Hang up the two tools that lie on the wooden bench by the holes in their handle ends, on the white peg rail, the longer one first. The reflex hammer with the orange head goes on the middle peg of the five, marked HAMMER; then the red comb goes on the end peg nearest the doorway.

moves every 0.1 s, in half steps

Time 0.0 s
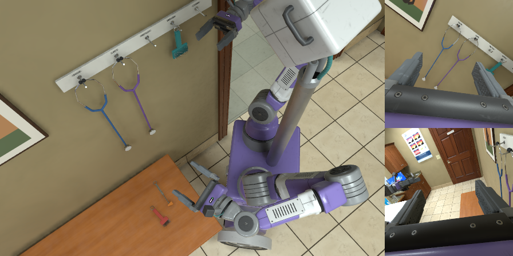C563 R497712443432507427430521568094e585707428 L475730327423507563557463574094e591720315

hold
R500502500 L500502500
R500506500e500506500 L500506500e500506500
R500514500e500514500 L500514500e500514500
R500520500e500522500 L500520500e500522500
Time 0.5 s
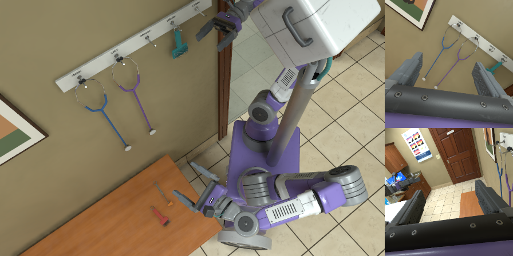C563 R497714443432507427430521568094e585709428 L475731327423507563557463573094e591722314

R500526500e500528500 L500526500e500528500
R500530500e500534500 L500532500e500532500
R500536500e500538500 L500538500e500538500
R500544500e500540500 L500542500e500540500
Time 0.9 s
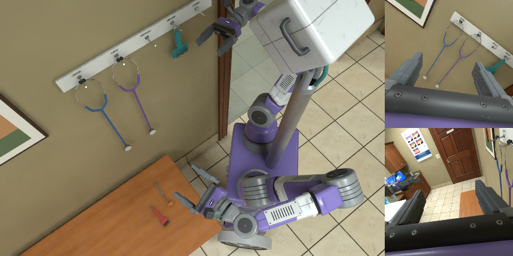C563 R497721443432507427430521568094e585716428 L475739327423507563557463573094e591729314

R500550500e500540500 L500548500e499540498
R500548500e500540500 L500548500e499540498
R500544500e500540500 L500544500e499540498
R500540500e500540500 L500540500e500540500
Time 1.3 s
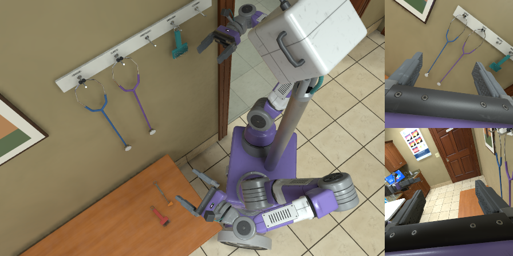C563 R497731443432507427430521568094e585725428 L475749327423507563557463573094e591738314

R500538500e500540500 L500540500e500540500
R500540500e500540500 L500540500e500540500
R500540500e500540500 L500540500e500540500
R500538500e500540500 L500538500e500540500
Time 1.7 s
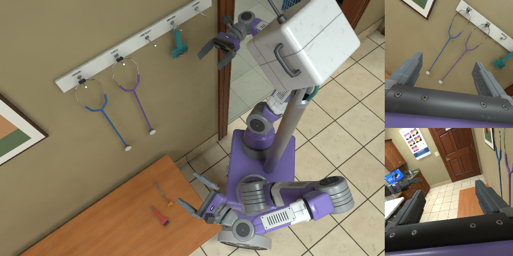C563 R497740443432507427430521568094e585734428 L475758327423507563557463573094e591747314

R500540500e500540500 L500540500e500540500
R500540500e500540500 L500538500e500540500
R500542500e500540500 L500540500e500540500
R500540500e500540500 L500540500e500540500
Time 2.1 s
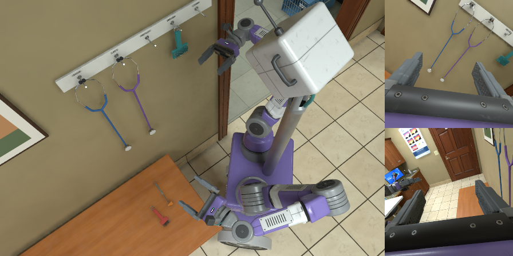C563 R497748443432507427430521568094e585743428 L475765327423507563557463573094e591756314

R500538500e500540500 L500540500e498540501
R500540500e500540500 L500542500e500540500
R500542500e500540500 L500542500e500540500
R500540500e500540500 L500538500e500540500
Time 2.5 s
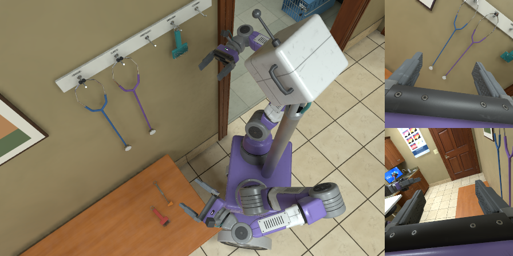C563 R497758443432507427430521568094e585752428 L475776327423507563557463573094e591765314

R500538500e500540500 L500538500e500540500
R500538500e500540500 L500538500e500540500
R500538500e500540500 L500538500e498540501
R500542500e500540500 L500542500e498540501
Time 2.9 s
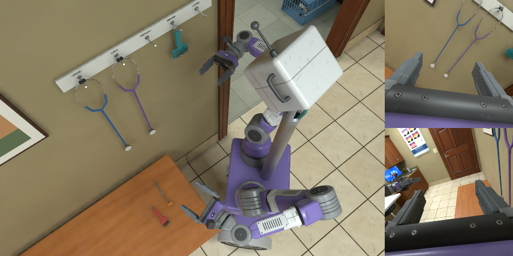C563 R497767443432507427430521568094e585760428 L475784327423507563557463573094e591773314

R500542500e500540500 L500542500e500540500
R500538500e500540500 L500538500e500540500
R500540500e500540500 L500540500e500540500
R500540500e500540500 L500540500e500540500
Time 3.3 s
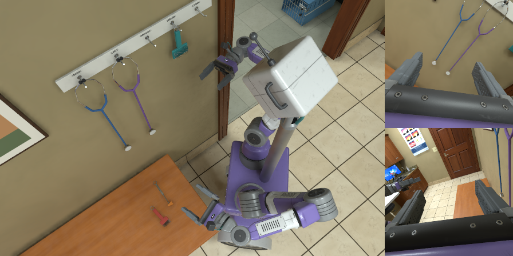C563 R497776443432507427430521568094e585769428 L475793327423507563557463573094e591782314

R500540500e500540500 L500540500e500540500
R500538500e500540500 L500538500e500540500
R500538500e500540500 L500538500e500540500
R500540500e500540500 L500540500e500540500
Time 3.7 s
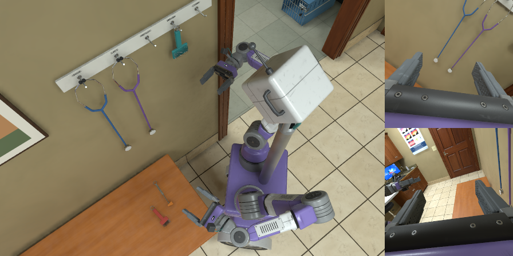C563 R497784443432507427430521568094e585778428 L475802327423507563557463573094e591791314

R500540500e500540500 L500540500e500540500
R500540500e500540500 L500540500e500540500
R500540500e500540500 L500540500e500540500
R500540500e500540500 L500540500e498540501
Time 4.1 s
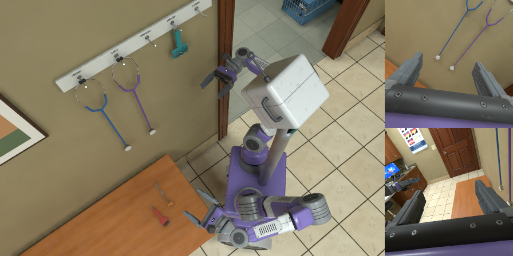C563 R497792443432507427430521568094e585787428 L475810327423507563557463573094e591800314

R500540500e500540500 L500540500e498540501
R500540500e500540500 L500540500e500540500
R500540500e500540500 L500540500e500540500
R500538500e500540500 L500538500e500540500
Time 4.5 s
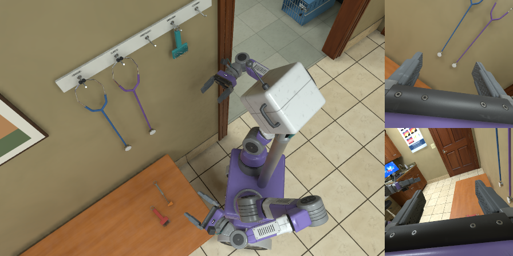C563 R497801443432507427430521568094e585796428 L475819327423507563557463573094e591809314

R500534500e500540500 L500534500e499540503
R500528500e500540500 L500528500e499538503
R500522500e500530500 L500522500e499530503
R500516500e500518500 L500516500e500518500
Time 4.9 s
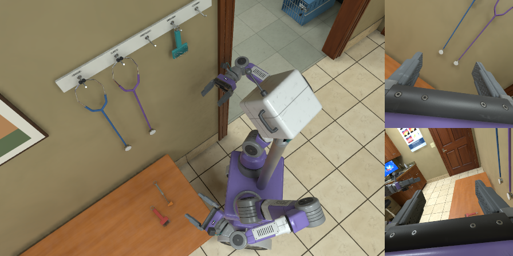C563 R497809443432507427430522568094e585804428 L475826327423507563557463574094e591817315

R500510500e500508500 L500510500e500508500
hold
hold
L486510504494502496500
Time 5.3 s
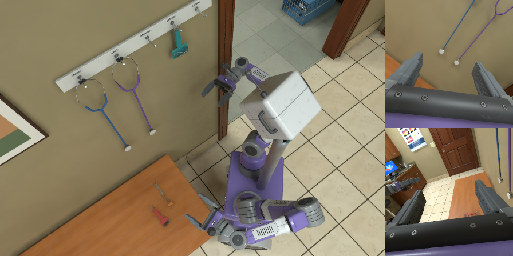C563 R497810443432507427430521568094e585805428 L475827327423507563557463574094e591818315

L470520507488502493500
L450530512482504489500
L439538515478506486496
L427548519473508484500
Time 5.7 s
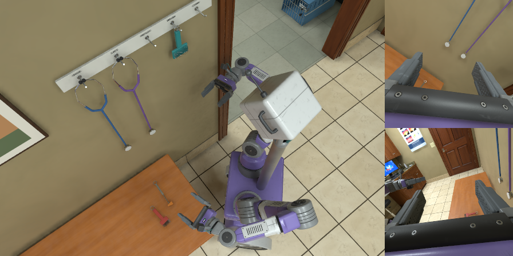C563 R497810443432507427430521568094e585805428 L465834329426521564556468576094e580811312

L420556522468510484494
L418562523469512486500
L418564523471512489500
L421566524472512491497
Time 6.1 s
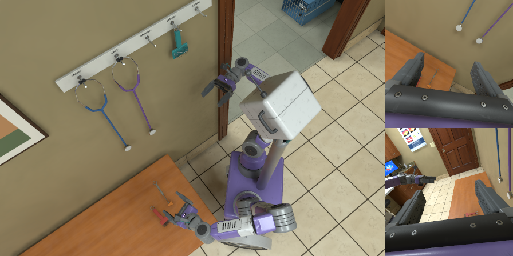C563 R497810443432507427430521568094e585805428 L447847335435544562561480577088e557803307

L423570525472512493495
L426574526473512495500
L430576526474512497497
L435578526478512499500
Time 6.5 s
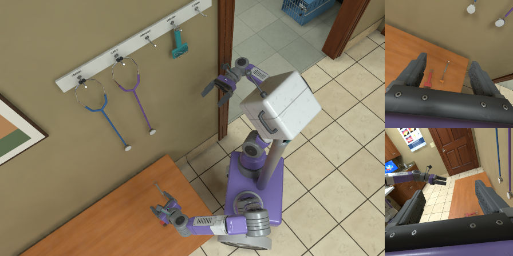C563 R497810443432507427430521568094e585805428 L430863341444559558568493573080e534802303

L438582527480512500500
L442586527480512500500
L446588527482512500495
L454590528485512500500
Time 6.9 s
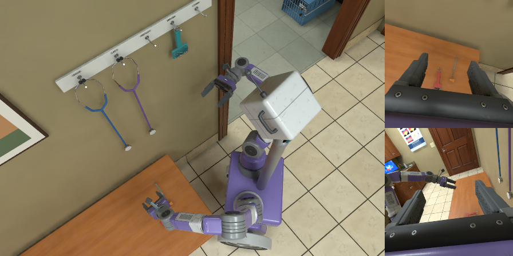C563 R497810443432507427430521568094e585805428 L417882347450567554575503566075e512807302

L461594529487512501497
L465596529490512502500
L471598529493510503500
L479600530495510503500
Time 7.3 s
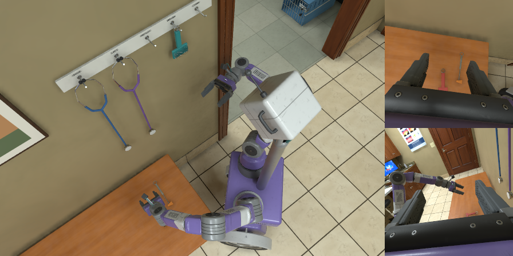C563 R497810443432507427430521568094e585805428 L410903354454571553580509559072e494817302

L484600527496508502500
L489600529500506500500
L496602529503506501497
L502602528504504500500
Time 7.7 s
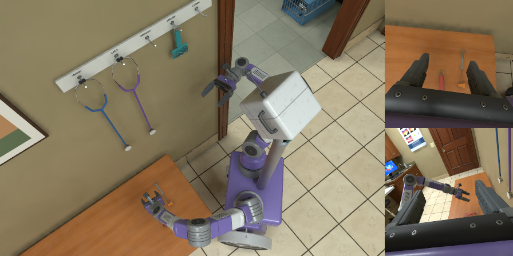C563 R497810443432507427430521568094e585805428 L407923360456571555584509554072e479834298

L506600528506502499500
L511600528506502499500
L514600526506500499500
L518600525508498498500
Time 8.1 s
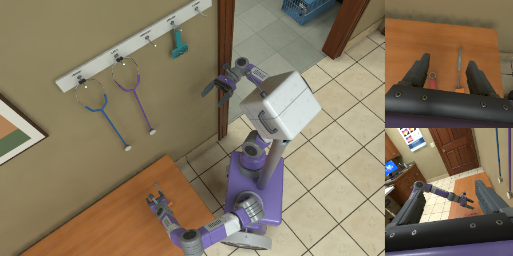C563 R497810443432507427430521568094e585805428 L409948367458569559585506553069e471859290

L521598526510496498500
L522588523508494498500
L523576520505494497500
L518558514505494497500e507568497
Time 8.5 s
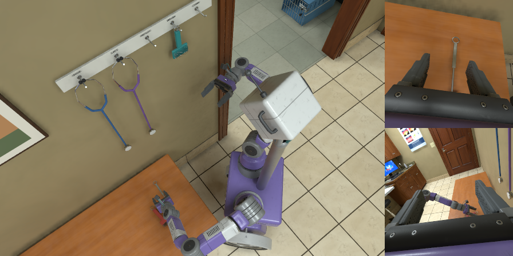C563 R497810443432507427430521568094e585805428 L414968372457566561583501556069e472884285

L513540509e506546499
L506520504e505526497
Le502508499
hold
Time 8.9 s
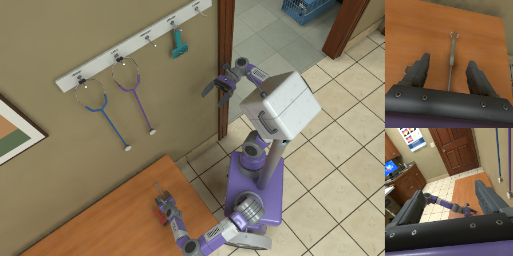C563 R497810443432507427430521568094e585806428 L415973373457566562582500557069e472891285

hold
R500500500 L496510515500500500495
L489522534500498500480
L485534549
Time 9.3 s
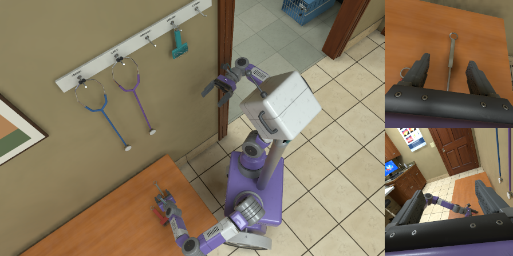C563 R497810443432507427430521568094e585805428 L414976377456566562582500558069e471894288

L481542553500498500467
L485546543
L489544527500500500482
L492536515
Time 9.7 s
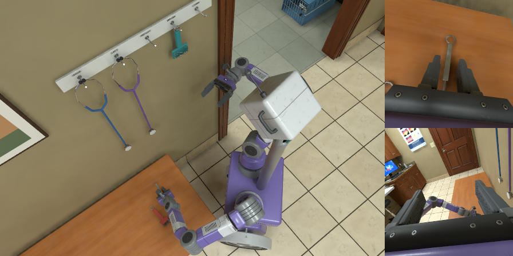C563 R497810443432507427430521568094e585805428 L411984385456566561581500558032e468903298

L495528509
L497516504
hold
hold
L500500500500500500467
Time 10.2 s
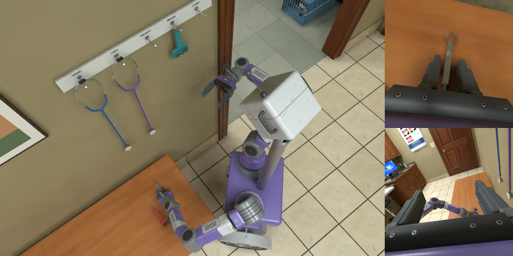C563 R497810443432507427430521568094e585805428 L410989387456566561581500558032e468906300

hold
hold
hold
hold
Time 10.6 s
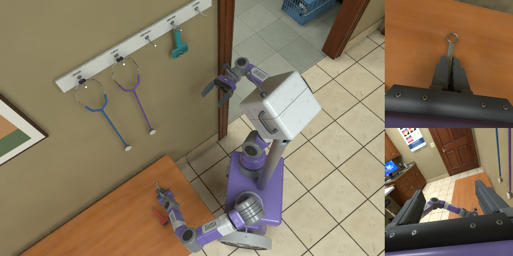C563 R497810443432507427430521568094e585805428 L410989387456566561581500558011e468906300

hold
L500498500
L503482496
L505462491
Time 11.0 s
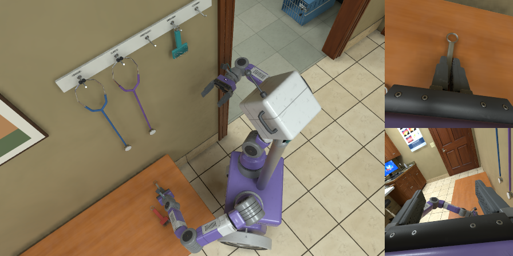C563 R497810443432507427430521568094e585805428 L411986387456566561581500558011e468905299

L507446488
L509438487
L508446489
L506462493
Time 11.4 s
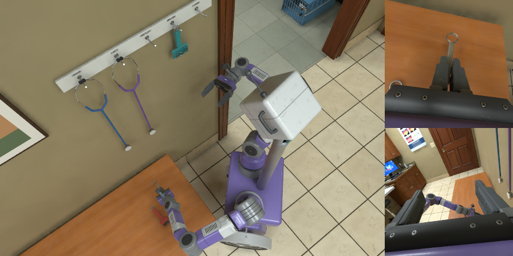C563 R497810443432507427430521568094e585805428 L412974384456566561581500558011e468895294

L503480496
hold
hold
hold
L501480502504500503500
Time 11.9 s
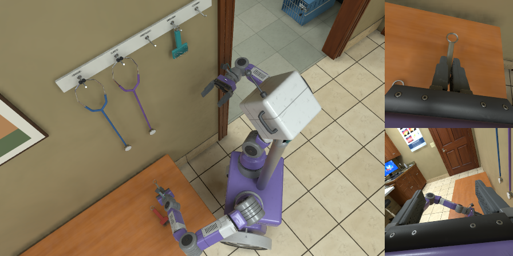C563 R497810443432507427430521568094e585805428 L413973384456566561581500558011e468892293

L502456504506500504500
L502434504507500506500
L503416507511500508500
L504402509513500509500
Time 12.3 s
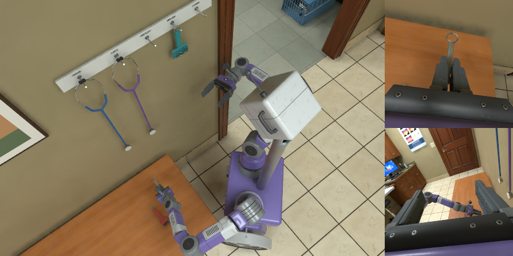C563 R497810443432507427430521568094e585805428 L413959385453560565581500558011e470888287

L505394511516500510500
L507392510516500510500
L508390512514500511500
L508390512514500511500
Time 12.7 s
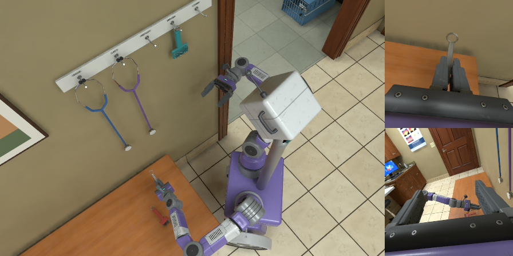C563 R497810443432507427430521568094e585805428 L415935387449548571581500558011e474881281

L508392512516500510500
L509392515516502510500
L511392515514502511500
L511392515514500511500
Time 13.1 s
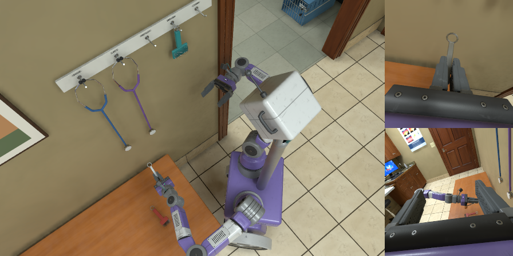C563 R497810443432507427430521568094e585805428 L417911390446536576582500558011e477874277

L511392515516500510500
L512392516516500510500
L514392516514500511500
L515392517514500511500
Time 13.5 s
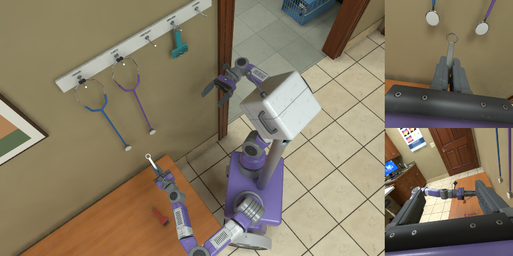C563 R497810443432507427430521568094e585805428 L420887393443523579581500558011e479868276

L516392519516500510500
L516392519516500510500
L517394517514500511500
L517394518514500511500
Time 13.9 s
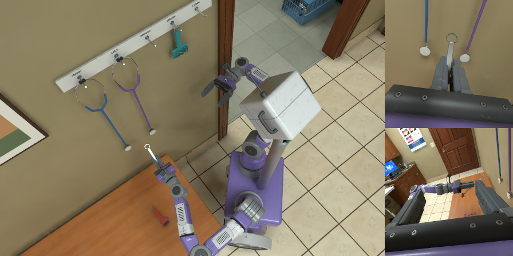C563 R497810443432507427430521568094e585805428 L423866397442511581581499558011e479862278

L518392520516500510500
L518394520516500510500
L521394521514500511500
L522394523514500511500
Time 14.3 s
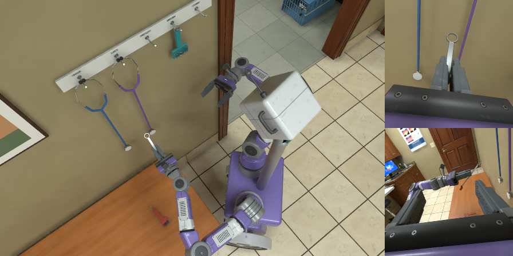C563 R497810443432507427430521568094e585805428 L428839402442496581582500558011e478855282

L522394523514500511500
L522396523516500510500
L524394522516500510500
L524396522514500511500
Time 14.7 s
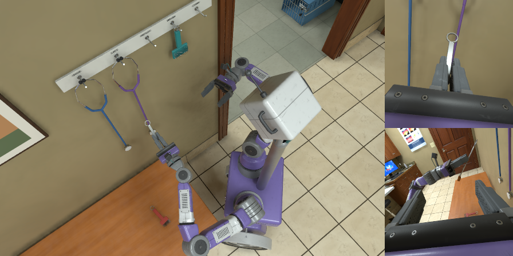C563 R497810443432507427430521568094e585805428 L433816407443482580582499558011e476848289

L524396524514500511500
L525396526517500512500
L527398525516500510500
L527398525514500511500
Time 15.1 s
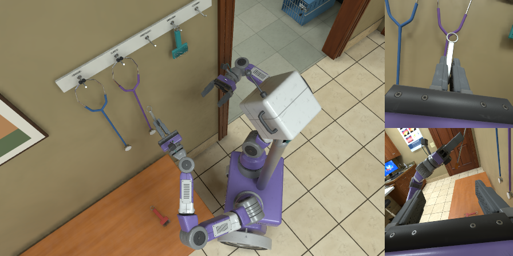C563 R497810443432507427430521568094e585805428 L438796412445470578582500558011e475841298

L528396527514500511500
L529398529516500510500
L531400528516500510500
L531400528514500511500
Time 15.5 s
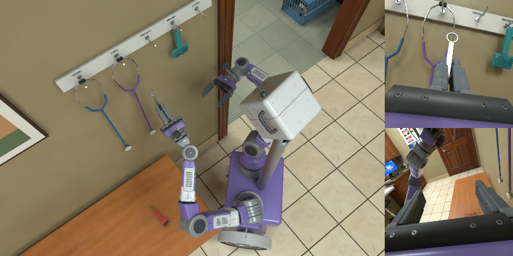C563 R497810443432507427430521568094e585805428 L445770419448456573582499557011e475833310

L531402528514500511500
L528412527513500509500
L524422522511500508500
L518442516510500507500
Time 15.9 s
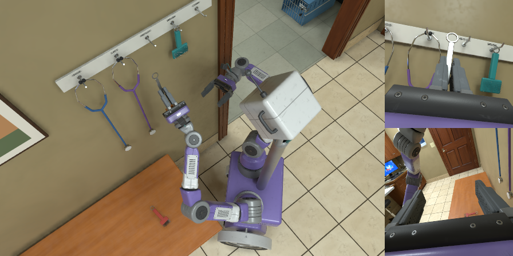C563 R497810443432507427430521568094e585805428 L451750424452446569582500557011e478826323

L514462511506500504500
L505482506504500503500
hold
hold
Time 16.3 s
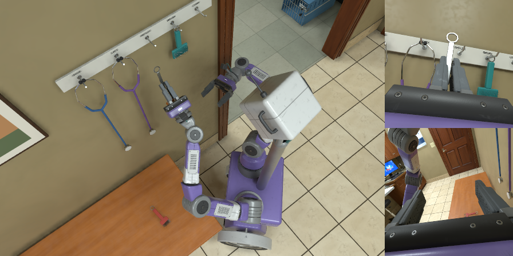C563 R497810443432507427430521568094e585805428 L453745426453442567582500557011e479824327

hold
L503494516
L505486535
L507480554500498500500
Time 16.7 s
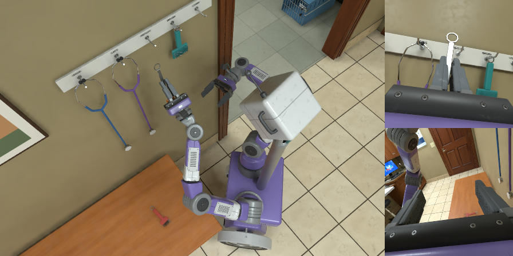C563 R497810443432507427430521568094e585805428 L453744428453442567582500557011e480823331

L507478567
L502482574
L495488571503500501500
L489500556
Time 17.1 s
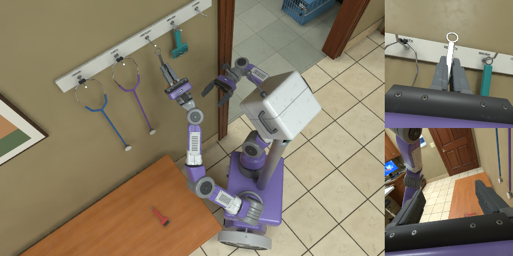C563 R497810443432507427430521568094e585805428 L454739445453442566582500558011e484822349

L485510540
L485512525501500502500
L488512517504500503500
L490510516
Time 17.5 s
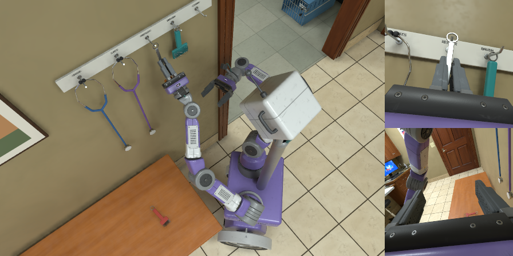C563 R497810443432507427430521568094e585805428 L451742452454440565582500558011e484825356

L490510516503500501500
L491508513504500503500
L488506512506500504500
L485506516510500507500
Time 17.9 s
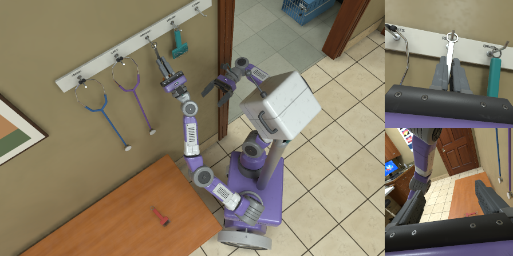C563 R497810443432507427430521568094e585805428 L449743455455438564582500558011e484828360

L487506519513500509500
L487508519514500511500
L488508517514500511500
L489506514513500509500
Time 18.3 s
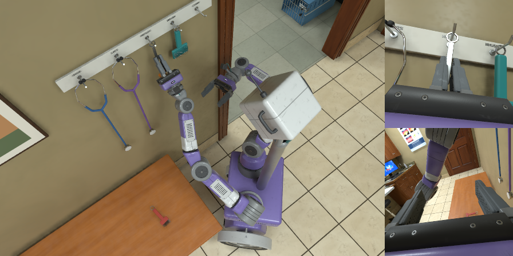C563 R497810443432507427430521568094e585805428 L446745459460428557582500558011e483836370

L493508512510498507500
L496506506
hold
hold
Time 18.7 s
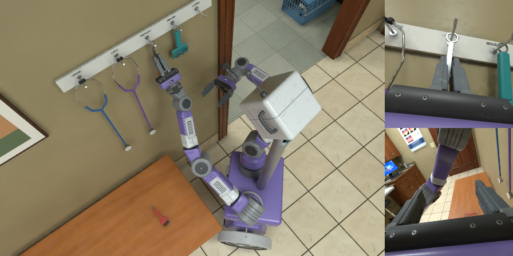C563 R497810443432507427430521568094e585805428 L445746461462425553581500558011e485839375

L498500501
hold
hold
L500500500500500500528
hold
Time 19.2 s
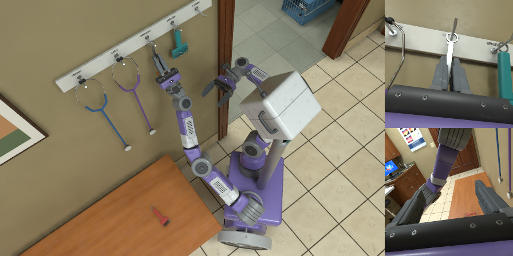C563 R497810443432507427430521568094e585805428 L445746461462425554581500558011e485839375

hold
hold
hold
hold
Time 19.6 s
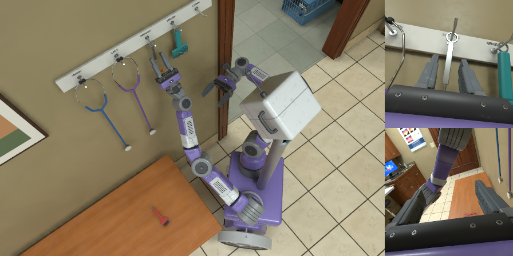C563 R497810443432507427430521568094e585805428 L445746461462425554581500558039e485839375

L501500497500500500504
L509504487
L517508475500500500508
L526514461
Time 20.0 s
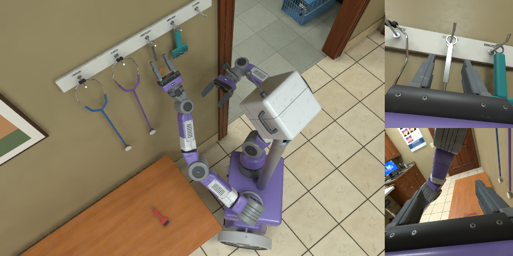C563 R497810443432507427430521568094e585805428 L447747457462425553581500558051e481840371

L534520451500500500509
L543524440
L547524436500500500507
L544522442
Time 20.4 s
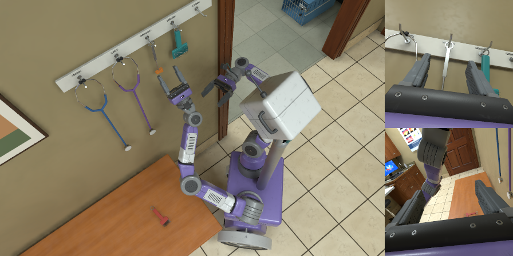C563 R497810443432507427430521568094e585805428 L457753444461425554581500558067e471843355

L537518452501502502503
L525512464
L517508475500500500500
L509504487
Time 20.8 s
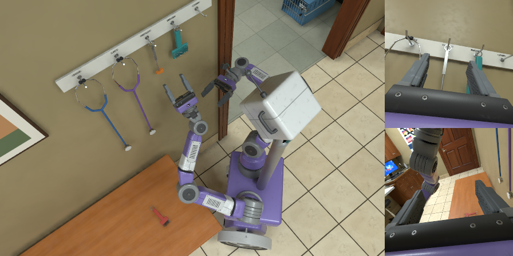C563 R497810443432507427430521568094e585805428 L462756436462425554582500558070e468844347

hold
hold
hold
hold
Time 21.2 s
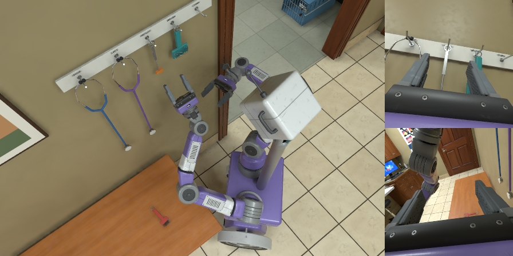C563 R497810443432507427430521568094e585805428 L462756436462425554582500558070e468844346

hold
hold
R515500508501506502500 L491518495496500497500
R533498520501514502500 L482538489495500494500
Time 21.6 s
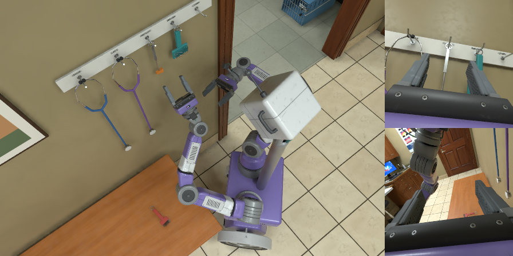C563 R499810444429506430432521570094e586806427 L460759436461426555582500558070e467845345

R552496531500522504500 L471560480492498493500
R566498542500526504500 L463578478487498491500
R577498548502530504500 L457592474485498487500
R585496551503534505500 L455596470485498487500
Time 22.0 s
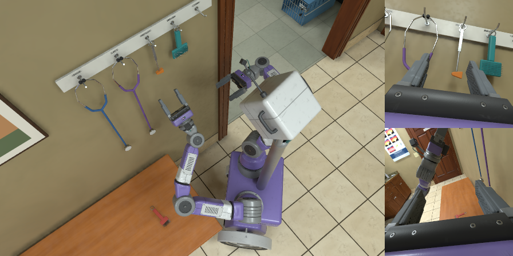C563 R515809454416504446448518583094e594809418 L452777430454435561581499559070e463852334

R589496553501536506500 L455600470484500485500
R590496555501534506500 L457600469484498485500
R588496556501534506500 L459600468482498486500
R588496556501536506500 L461602468482498486500
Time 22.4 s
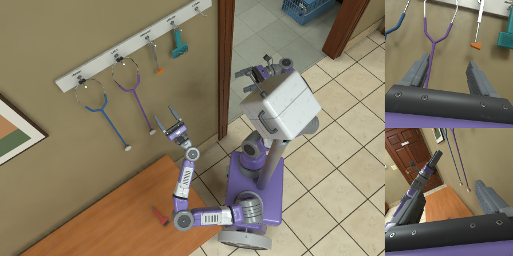C563 R535808466404499471471516594094e599812410 L443799423447449568580498560070e461861319

R589496553500536504500 L462602467484498485500
R590496555502534504500 L462602467485498487500
R591496557503534505500 L464602466483500488500
R590496555501536506500 L465602463482500486500
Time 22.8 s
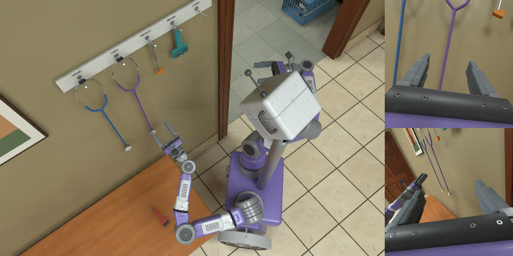C563 R555808478400496497497514599094e602815406 L434822415442463573579497561070e462871305

R581496551501532506500 L469602462484498485500
R571496544500528504500 L469604462484498485500
R552496535501520502500 L469604462482498486500
R534496522501514502500 L472602460482498486500
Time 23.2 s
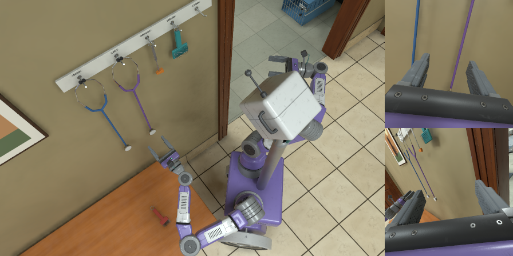C563 R569807486401493516515514598094e604816406 L428845407438478575578497563070e467878292

R517500512 L474602459482498486500
L476604458484498485500
L478604457484498485500
L477604456482498486500
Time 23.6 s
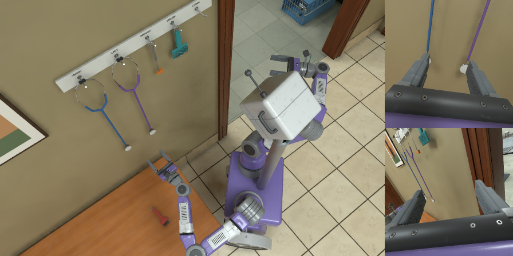C563 R571807487402492518516514598094e605817406 L423865399435493576576496565070e474883281

L479604455482500486500
L482604456484500485500
L482604453484498485500
L484604452482498486500
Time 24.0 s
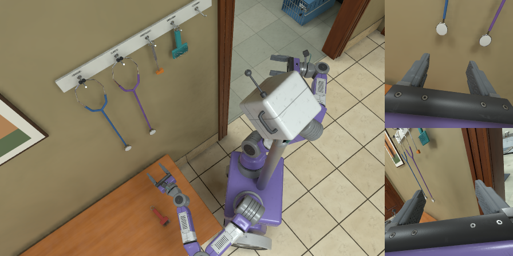C563 R571807487402492518516514598094e605817406 L418891387435511575575497566070e481886273

L486604451482498486500
L488604450482498486500
L490602450482498486500
L492602451484498485500
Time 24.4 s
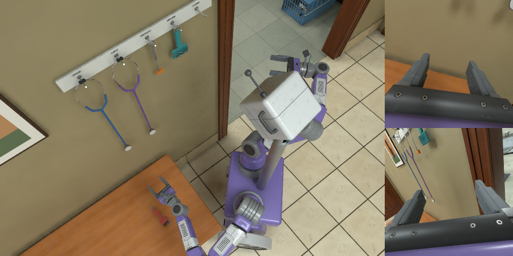C563 R571807487402492518516514598094e605817406 L416914376436527572574497567070e486886268

L493602448484498485500
L495602447484498485500
L495602447482498486500
L497602446482498486500
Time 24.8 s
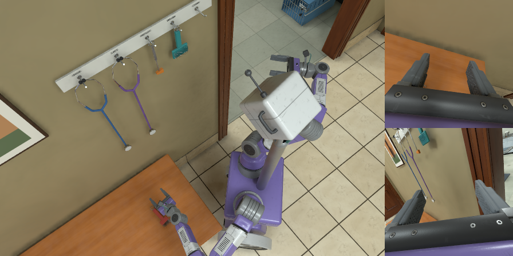C563 R571807487402492518516514598094e605817406 L414937364438542566573498569070e489887266

L500602447484498485500
L501602446484498485500
L503600446482498486500
L503598446482500486500
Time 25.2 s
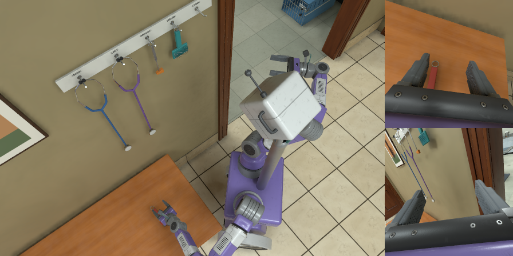C563 R571807487402492518516514598094e605817406 L415959352443557559572499570070e489888267

L504590447485500487500
L505580454488498488500
L505560464489498492500
L502538477493500494500
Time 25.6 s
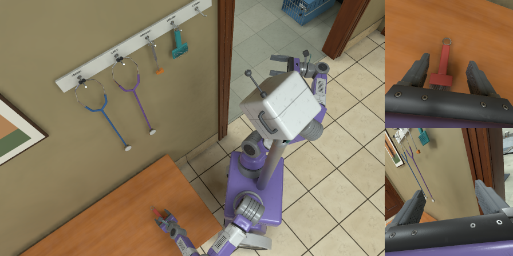C563 R571807487402492518516514598094e605817406 L416975343447565554571500570070e487890268

L501518488
L501506497
hold
hold
L490506507497498499494
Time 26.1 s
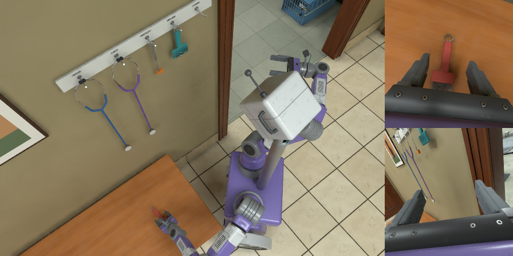C563 R571807487402492518516514598094e605817406 L416976342448566554571500570070e487890269

L479514516497498499482
L473526522
L473536522500500500476
L482536517
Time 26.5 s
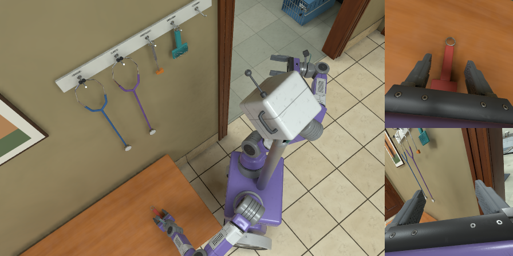C563 R571807487402492518516514598094e605817406 L410982346448567553571500571056e481894275

L490532511500500500487
L492528506
L495522504
L497512504
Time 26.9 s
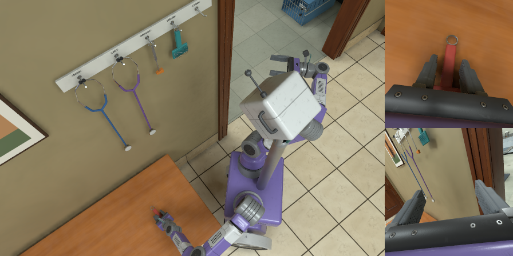C563 R571807487402492518516514598094e605817406 L408988348448567553571500571043e480900278

hold
hold
L499498498500500500460
L499500498500500500460
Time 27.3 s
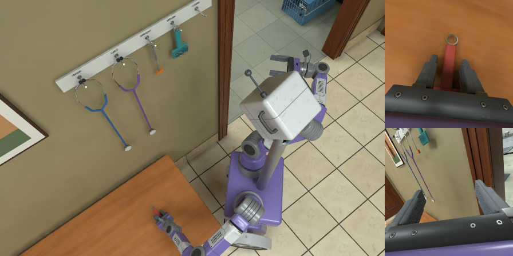C563 R571807487402492518516514598094e605817406 L408988348448567553571500571043e480900278

L500500500500500500460
L501500502500500500461
hold
hold
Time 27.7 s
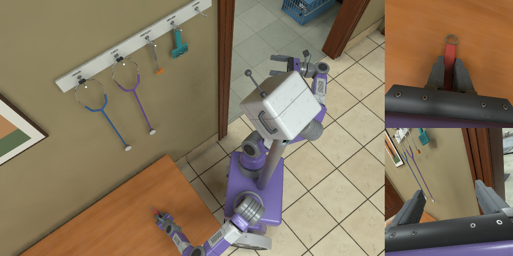C563 R571807487402492518516514598094e605817406 L408989349448567553571500571021e480901278

L502496499
L503482496
L506464493
L509446491
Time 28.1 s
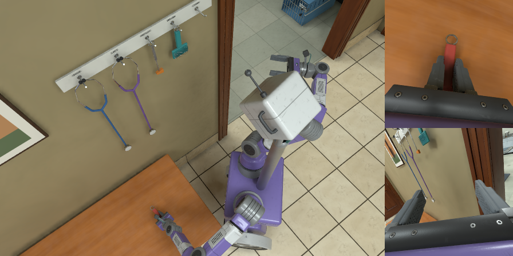C563 R571807487402492518516514598094e605817406 L409983348447567552571500571021e481897276

L512438488
L511446490
L506462495
L503480496
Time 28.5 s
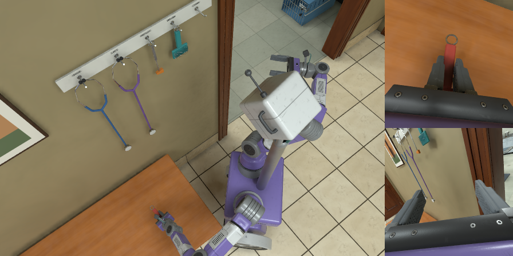C563 R571807487402492518516514598094e605817406 L411972346448567552571500571021e482886273

hold
hold
hold
R500496500e495492498 L499496503
R500484500e495480498 L498486501e495480504
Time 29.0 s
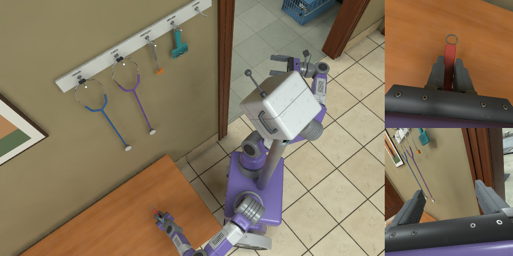C563 R571806487402492518516514598094e604816406 L411972346448567553571500571021e482885272

R500472500e499468498 L500472500e495466504
R500460500e499460498 L502458499e498456501
R500450500e498458501 L500448500e500448500
R500450500e498458501 L500450500e500452500
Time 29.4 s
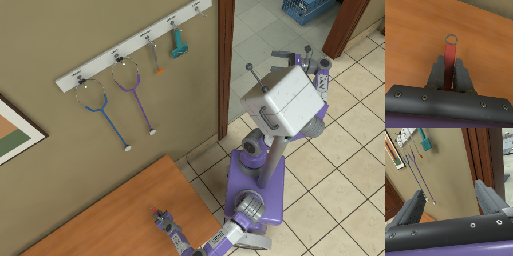C563 R571799487402492518517514598094e604808406 L411965346448567553571500571021e481876273

R500454500e499458498 L500456500e500456500
R500456500e499458498 L499458498e500458500
R500460500e499460498 L499460498e500460500
R500462500e499460498 L500462500e500462500
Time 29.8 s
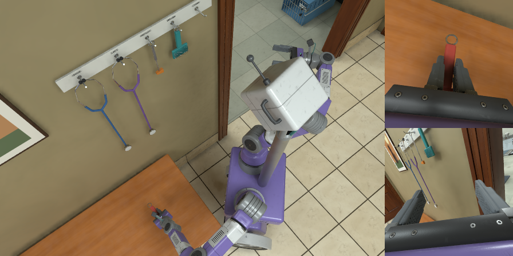C563 R571788487402492518517514598094e604799406 L411953346448567553571500571021e481866273

R500460500e499460498 L500460500e500460500
R500462500e499460498 L500462500e500462500
R500470500e501462497 L500470500e500470500
R501484502e503472496 L500484500e500482500
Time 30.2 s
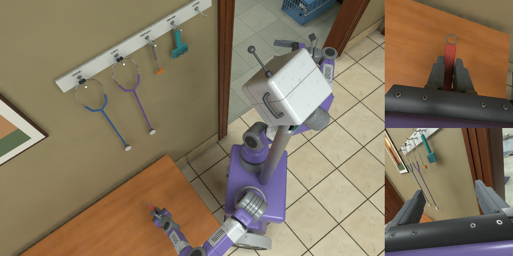C563 R571780487402492518517514598094e604790406 L411946346448567553571500571021e481858273

Le502496499
R500500500
hold
hold
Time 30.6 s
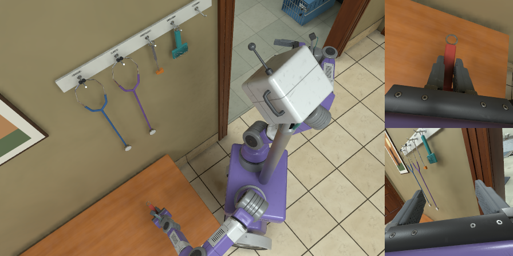C563 R571779487402492518516514598094e604788406 L411945346448567553571500571021e482858273

L501496502
L502482514501500502500
L506466528504500505500
L510448544507500506500
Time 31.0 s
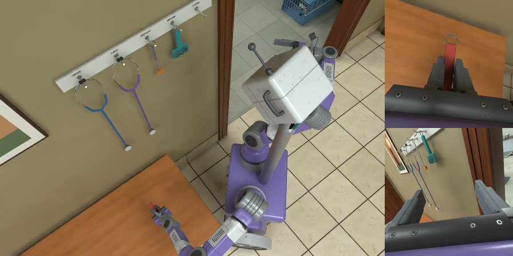C563 R571779487402492518516514598094e604788406 L412941349447566553571500571021e482857272

L511432557511502508500
L514420564511502510500
L518414567512502512500
L519412569514502511500
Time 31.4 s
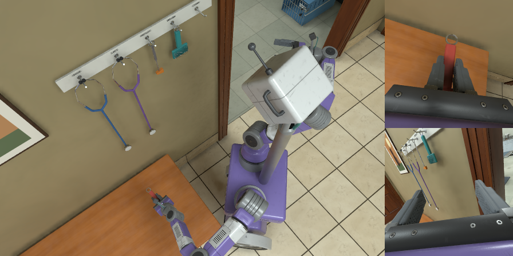C563 R571779487402492518516514598094e604788406 L415924362443557559572500570021e483855271

L520412570514502511500
L521412569514502511500
L522410567514502511500
L524410566512502512500
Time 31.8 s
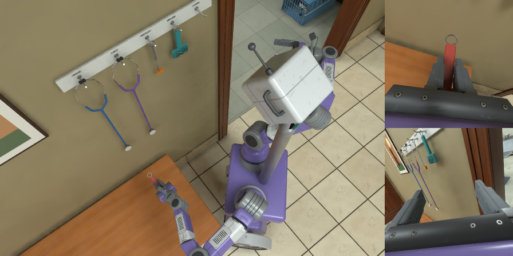C563 R571779487402492518516514598094e604788406 L420904377440546565573498569021e481854273

L524412566512502512500
L526412565514502511500
L528410564514502511500
L528410564514502511500
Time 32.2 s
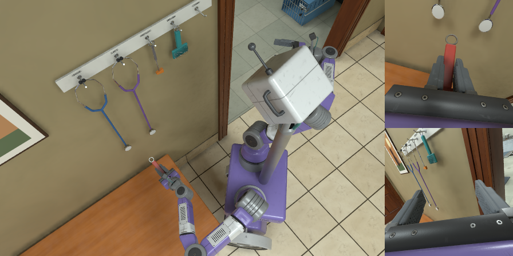C563 R571779487402492518516514598094e604788406 L426885392437534570574498567021e477853278

L530410563512502512500
L531410561512502512500
L532410560514502511500
L534410559514502511500
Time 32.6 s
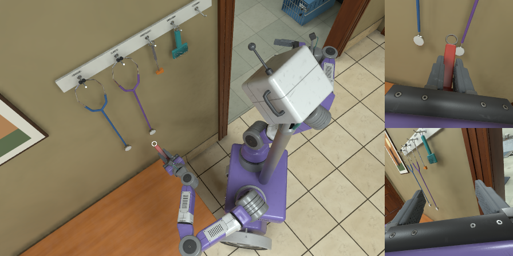C563 R571779487402492518516514598094e604788406 L433865405436521574575497566021e470850287

L536410558512502512500
L538410557512502512500
L537410556514502511500
L537410556514502511500
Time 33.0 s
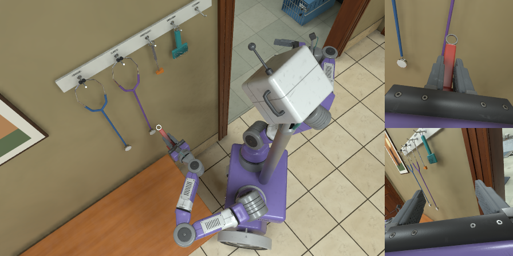C563 R571779487402492518516514598094e604788406 L440847417436510576576498565021e464844300

L539410555514502511500
L542408553512502512500
L542408553512502512500
L544410552514502511500
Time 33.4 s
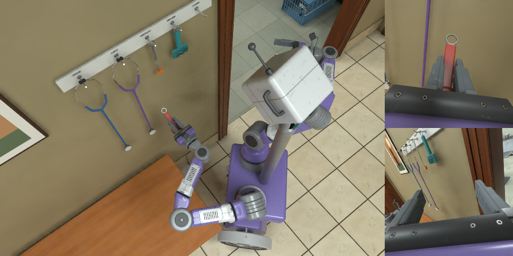C563 R571779487402492518516514598094e604788406 L451824430437495577578498563021e461835315

L545410550514502511500
L546410547514502511500
L548408546512502512500
L549408548512502512500
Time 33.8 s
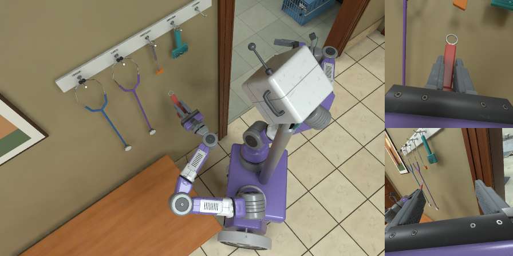C563 R571779487402492518516514598094e604788406 L461804441439482577579498562021e462826330

L551410547514502511500
L552410544514502511500
L551410543512502512500
L553412544512502512500
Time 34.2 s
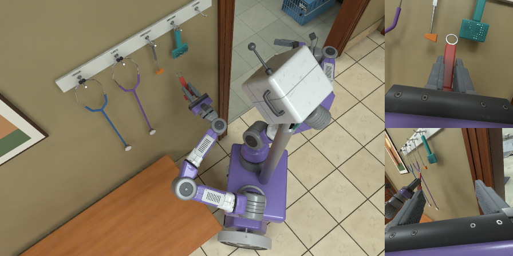C563 R571779487402492518517514598094e604788406 L471786450442471576579498561021e467816344

L555412543514502511500
L556412540514502511500
L556412540511502510500
L557410537512502512500
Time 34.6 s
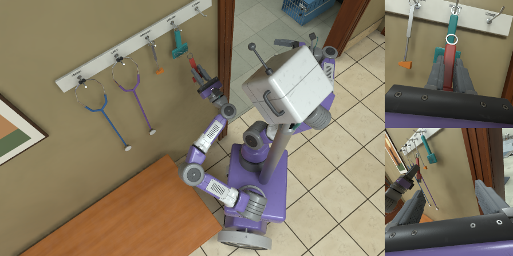C563 R571779487402492518517514598094e604788406 L485764460446458573580499559021e476808357

L559412536514502511500
L553422533511502510500
L548432528509502509500
L536448521508502507500
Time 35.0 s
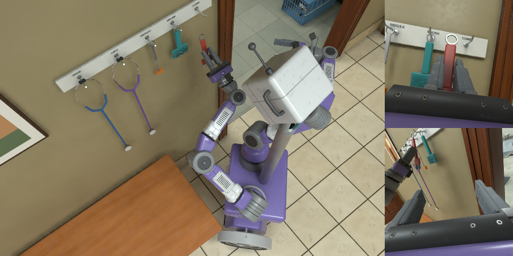C563 R571779487402492518517514598094e604788406 L496747467450447569581500558021e487802368

L526464512506502504500
L511482506
L503494501501500502500
hold
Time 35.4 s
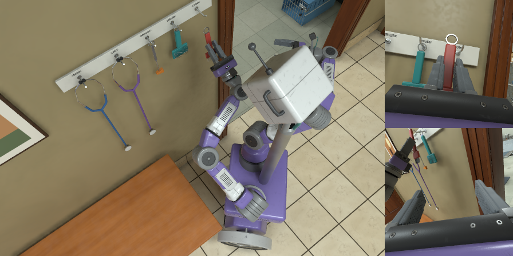C563 R571779487402492518516514598094e604788406 L500741469452445568582500558021e490801370

hold
L507494514
L511484533
L514480553503500501500
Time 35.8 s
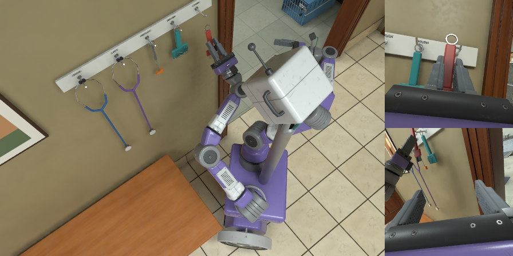C563 R571779487402492518516514598094e604788406 L501740473452444568582500558021e493801373

L510484564
L498496558501500502500
L487506543504500503500
L485512529
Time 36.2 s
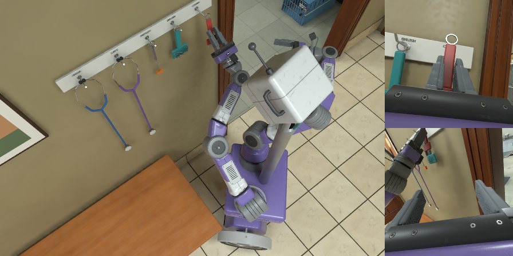C563 R571779487402492518516514598094e604788406 L501738485453442566581500558021e501803383

L487512519503500501500
L490510516
L490512516502500504500
L490512516504500503500
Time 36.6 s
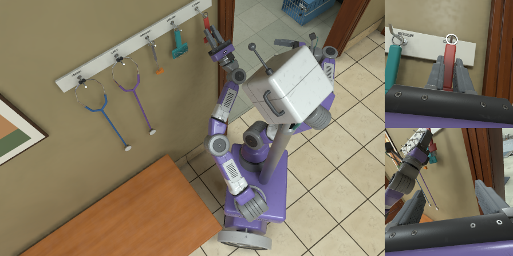C563 R571779487402492518516514598094e604788406 L499741489453441566581500558021e502806386

L487508515506500504500
L488506517510500507500
L486506518512500507500
L486506518513500509500
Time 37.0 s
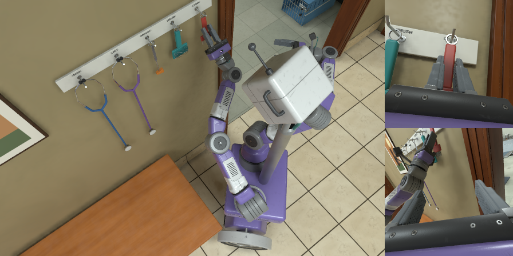C563 R571779487402492518516514598094e604788406 L496742492456434561581499558021e503809389

L488508517514500511500
L489508514511500510500
L492506511510500507500
L496504506
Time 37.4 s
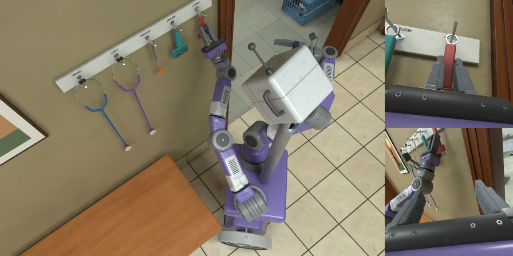C563 R571779487402492518516514598094e604788406 L494744495460427556581500558021e506814394

hold
hold
hold
L500500500500500500528
hold
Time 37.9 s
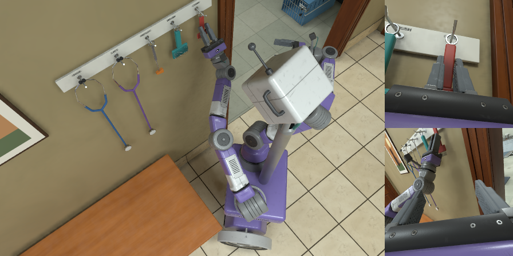C563 R571779487402492518516514598094e604788406 L493744496461426555581500558021e507814394

hold
hold
hold
hold
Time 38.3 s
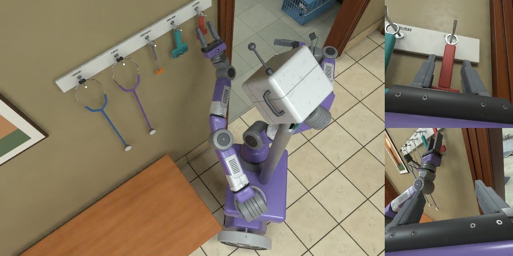C563 R571779487402492518516514598094e604788406 L493744496461426555581500558049e507814394

L506502493500500500503
L515508480
L526514461500500500505
L536520446e446498465
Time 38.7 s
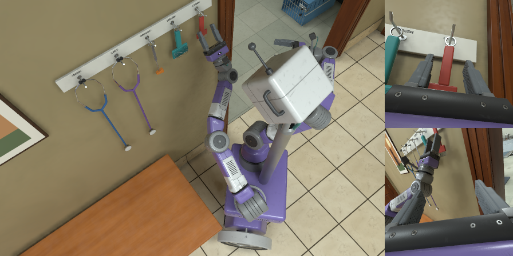C563 R571779487402492518516514598094e604788406 L496745493461426555581500558057e501813390

L547524434501500502507
L554526426
L555528428500498500504
L549526435
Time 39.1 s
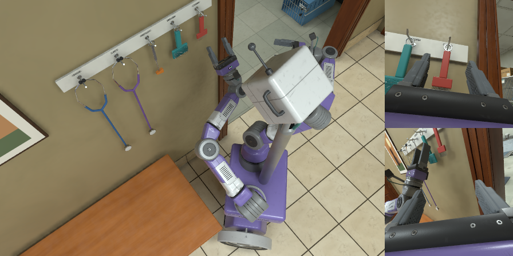C563 R571779487402492517516514598094e604788406 L508752476461426555581500558068e491812382

L538520449
L527514463
L516506477
L507502492
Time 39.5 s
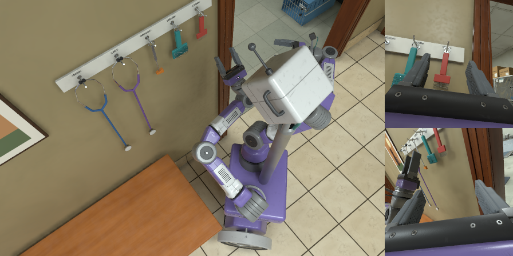C563 R571779487402492518516514598094e604788406 L514755467461426555581500558068e489811379

L502500499500500500503
hold
L500500500
hold
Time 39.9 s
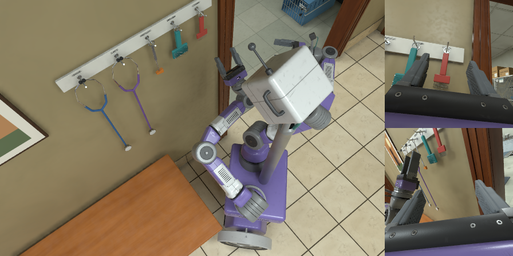C563 R571779487402492518516514598094e604788406 L514755467461426555581500558071e489811379

hold
hold
hold
hold
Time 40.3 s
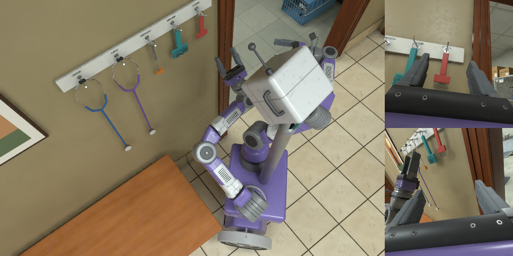C563 R571779487402492518516514598094e604788406 L514755467461426555581500558071e489811379

hold
hold
hold
hold
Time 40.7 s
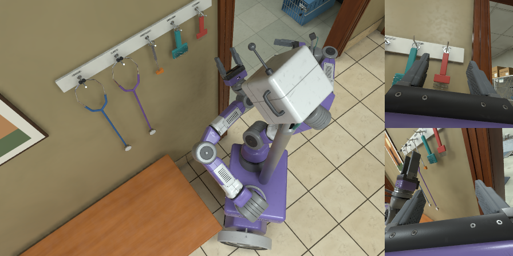C563 R571779487402492518516514598094e604788406 L514755467461426555581500558071e489811379

done
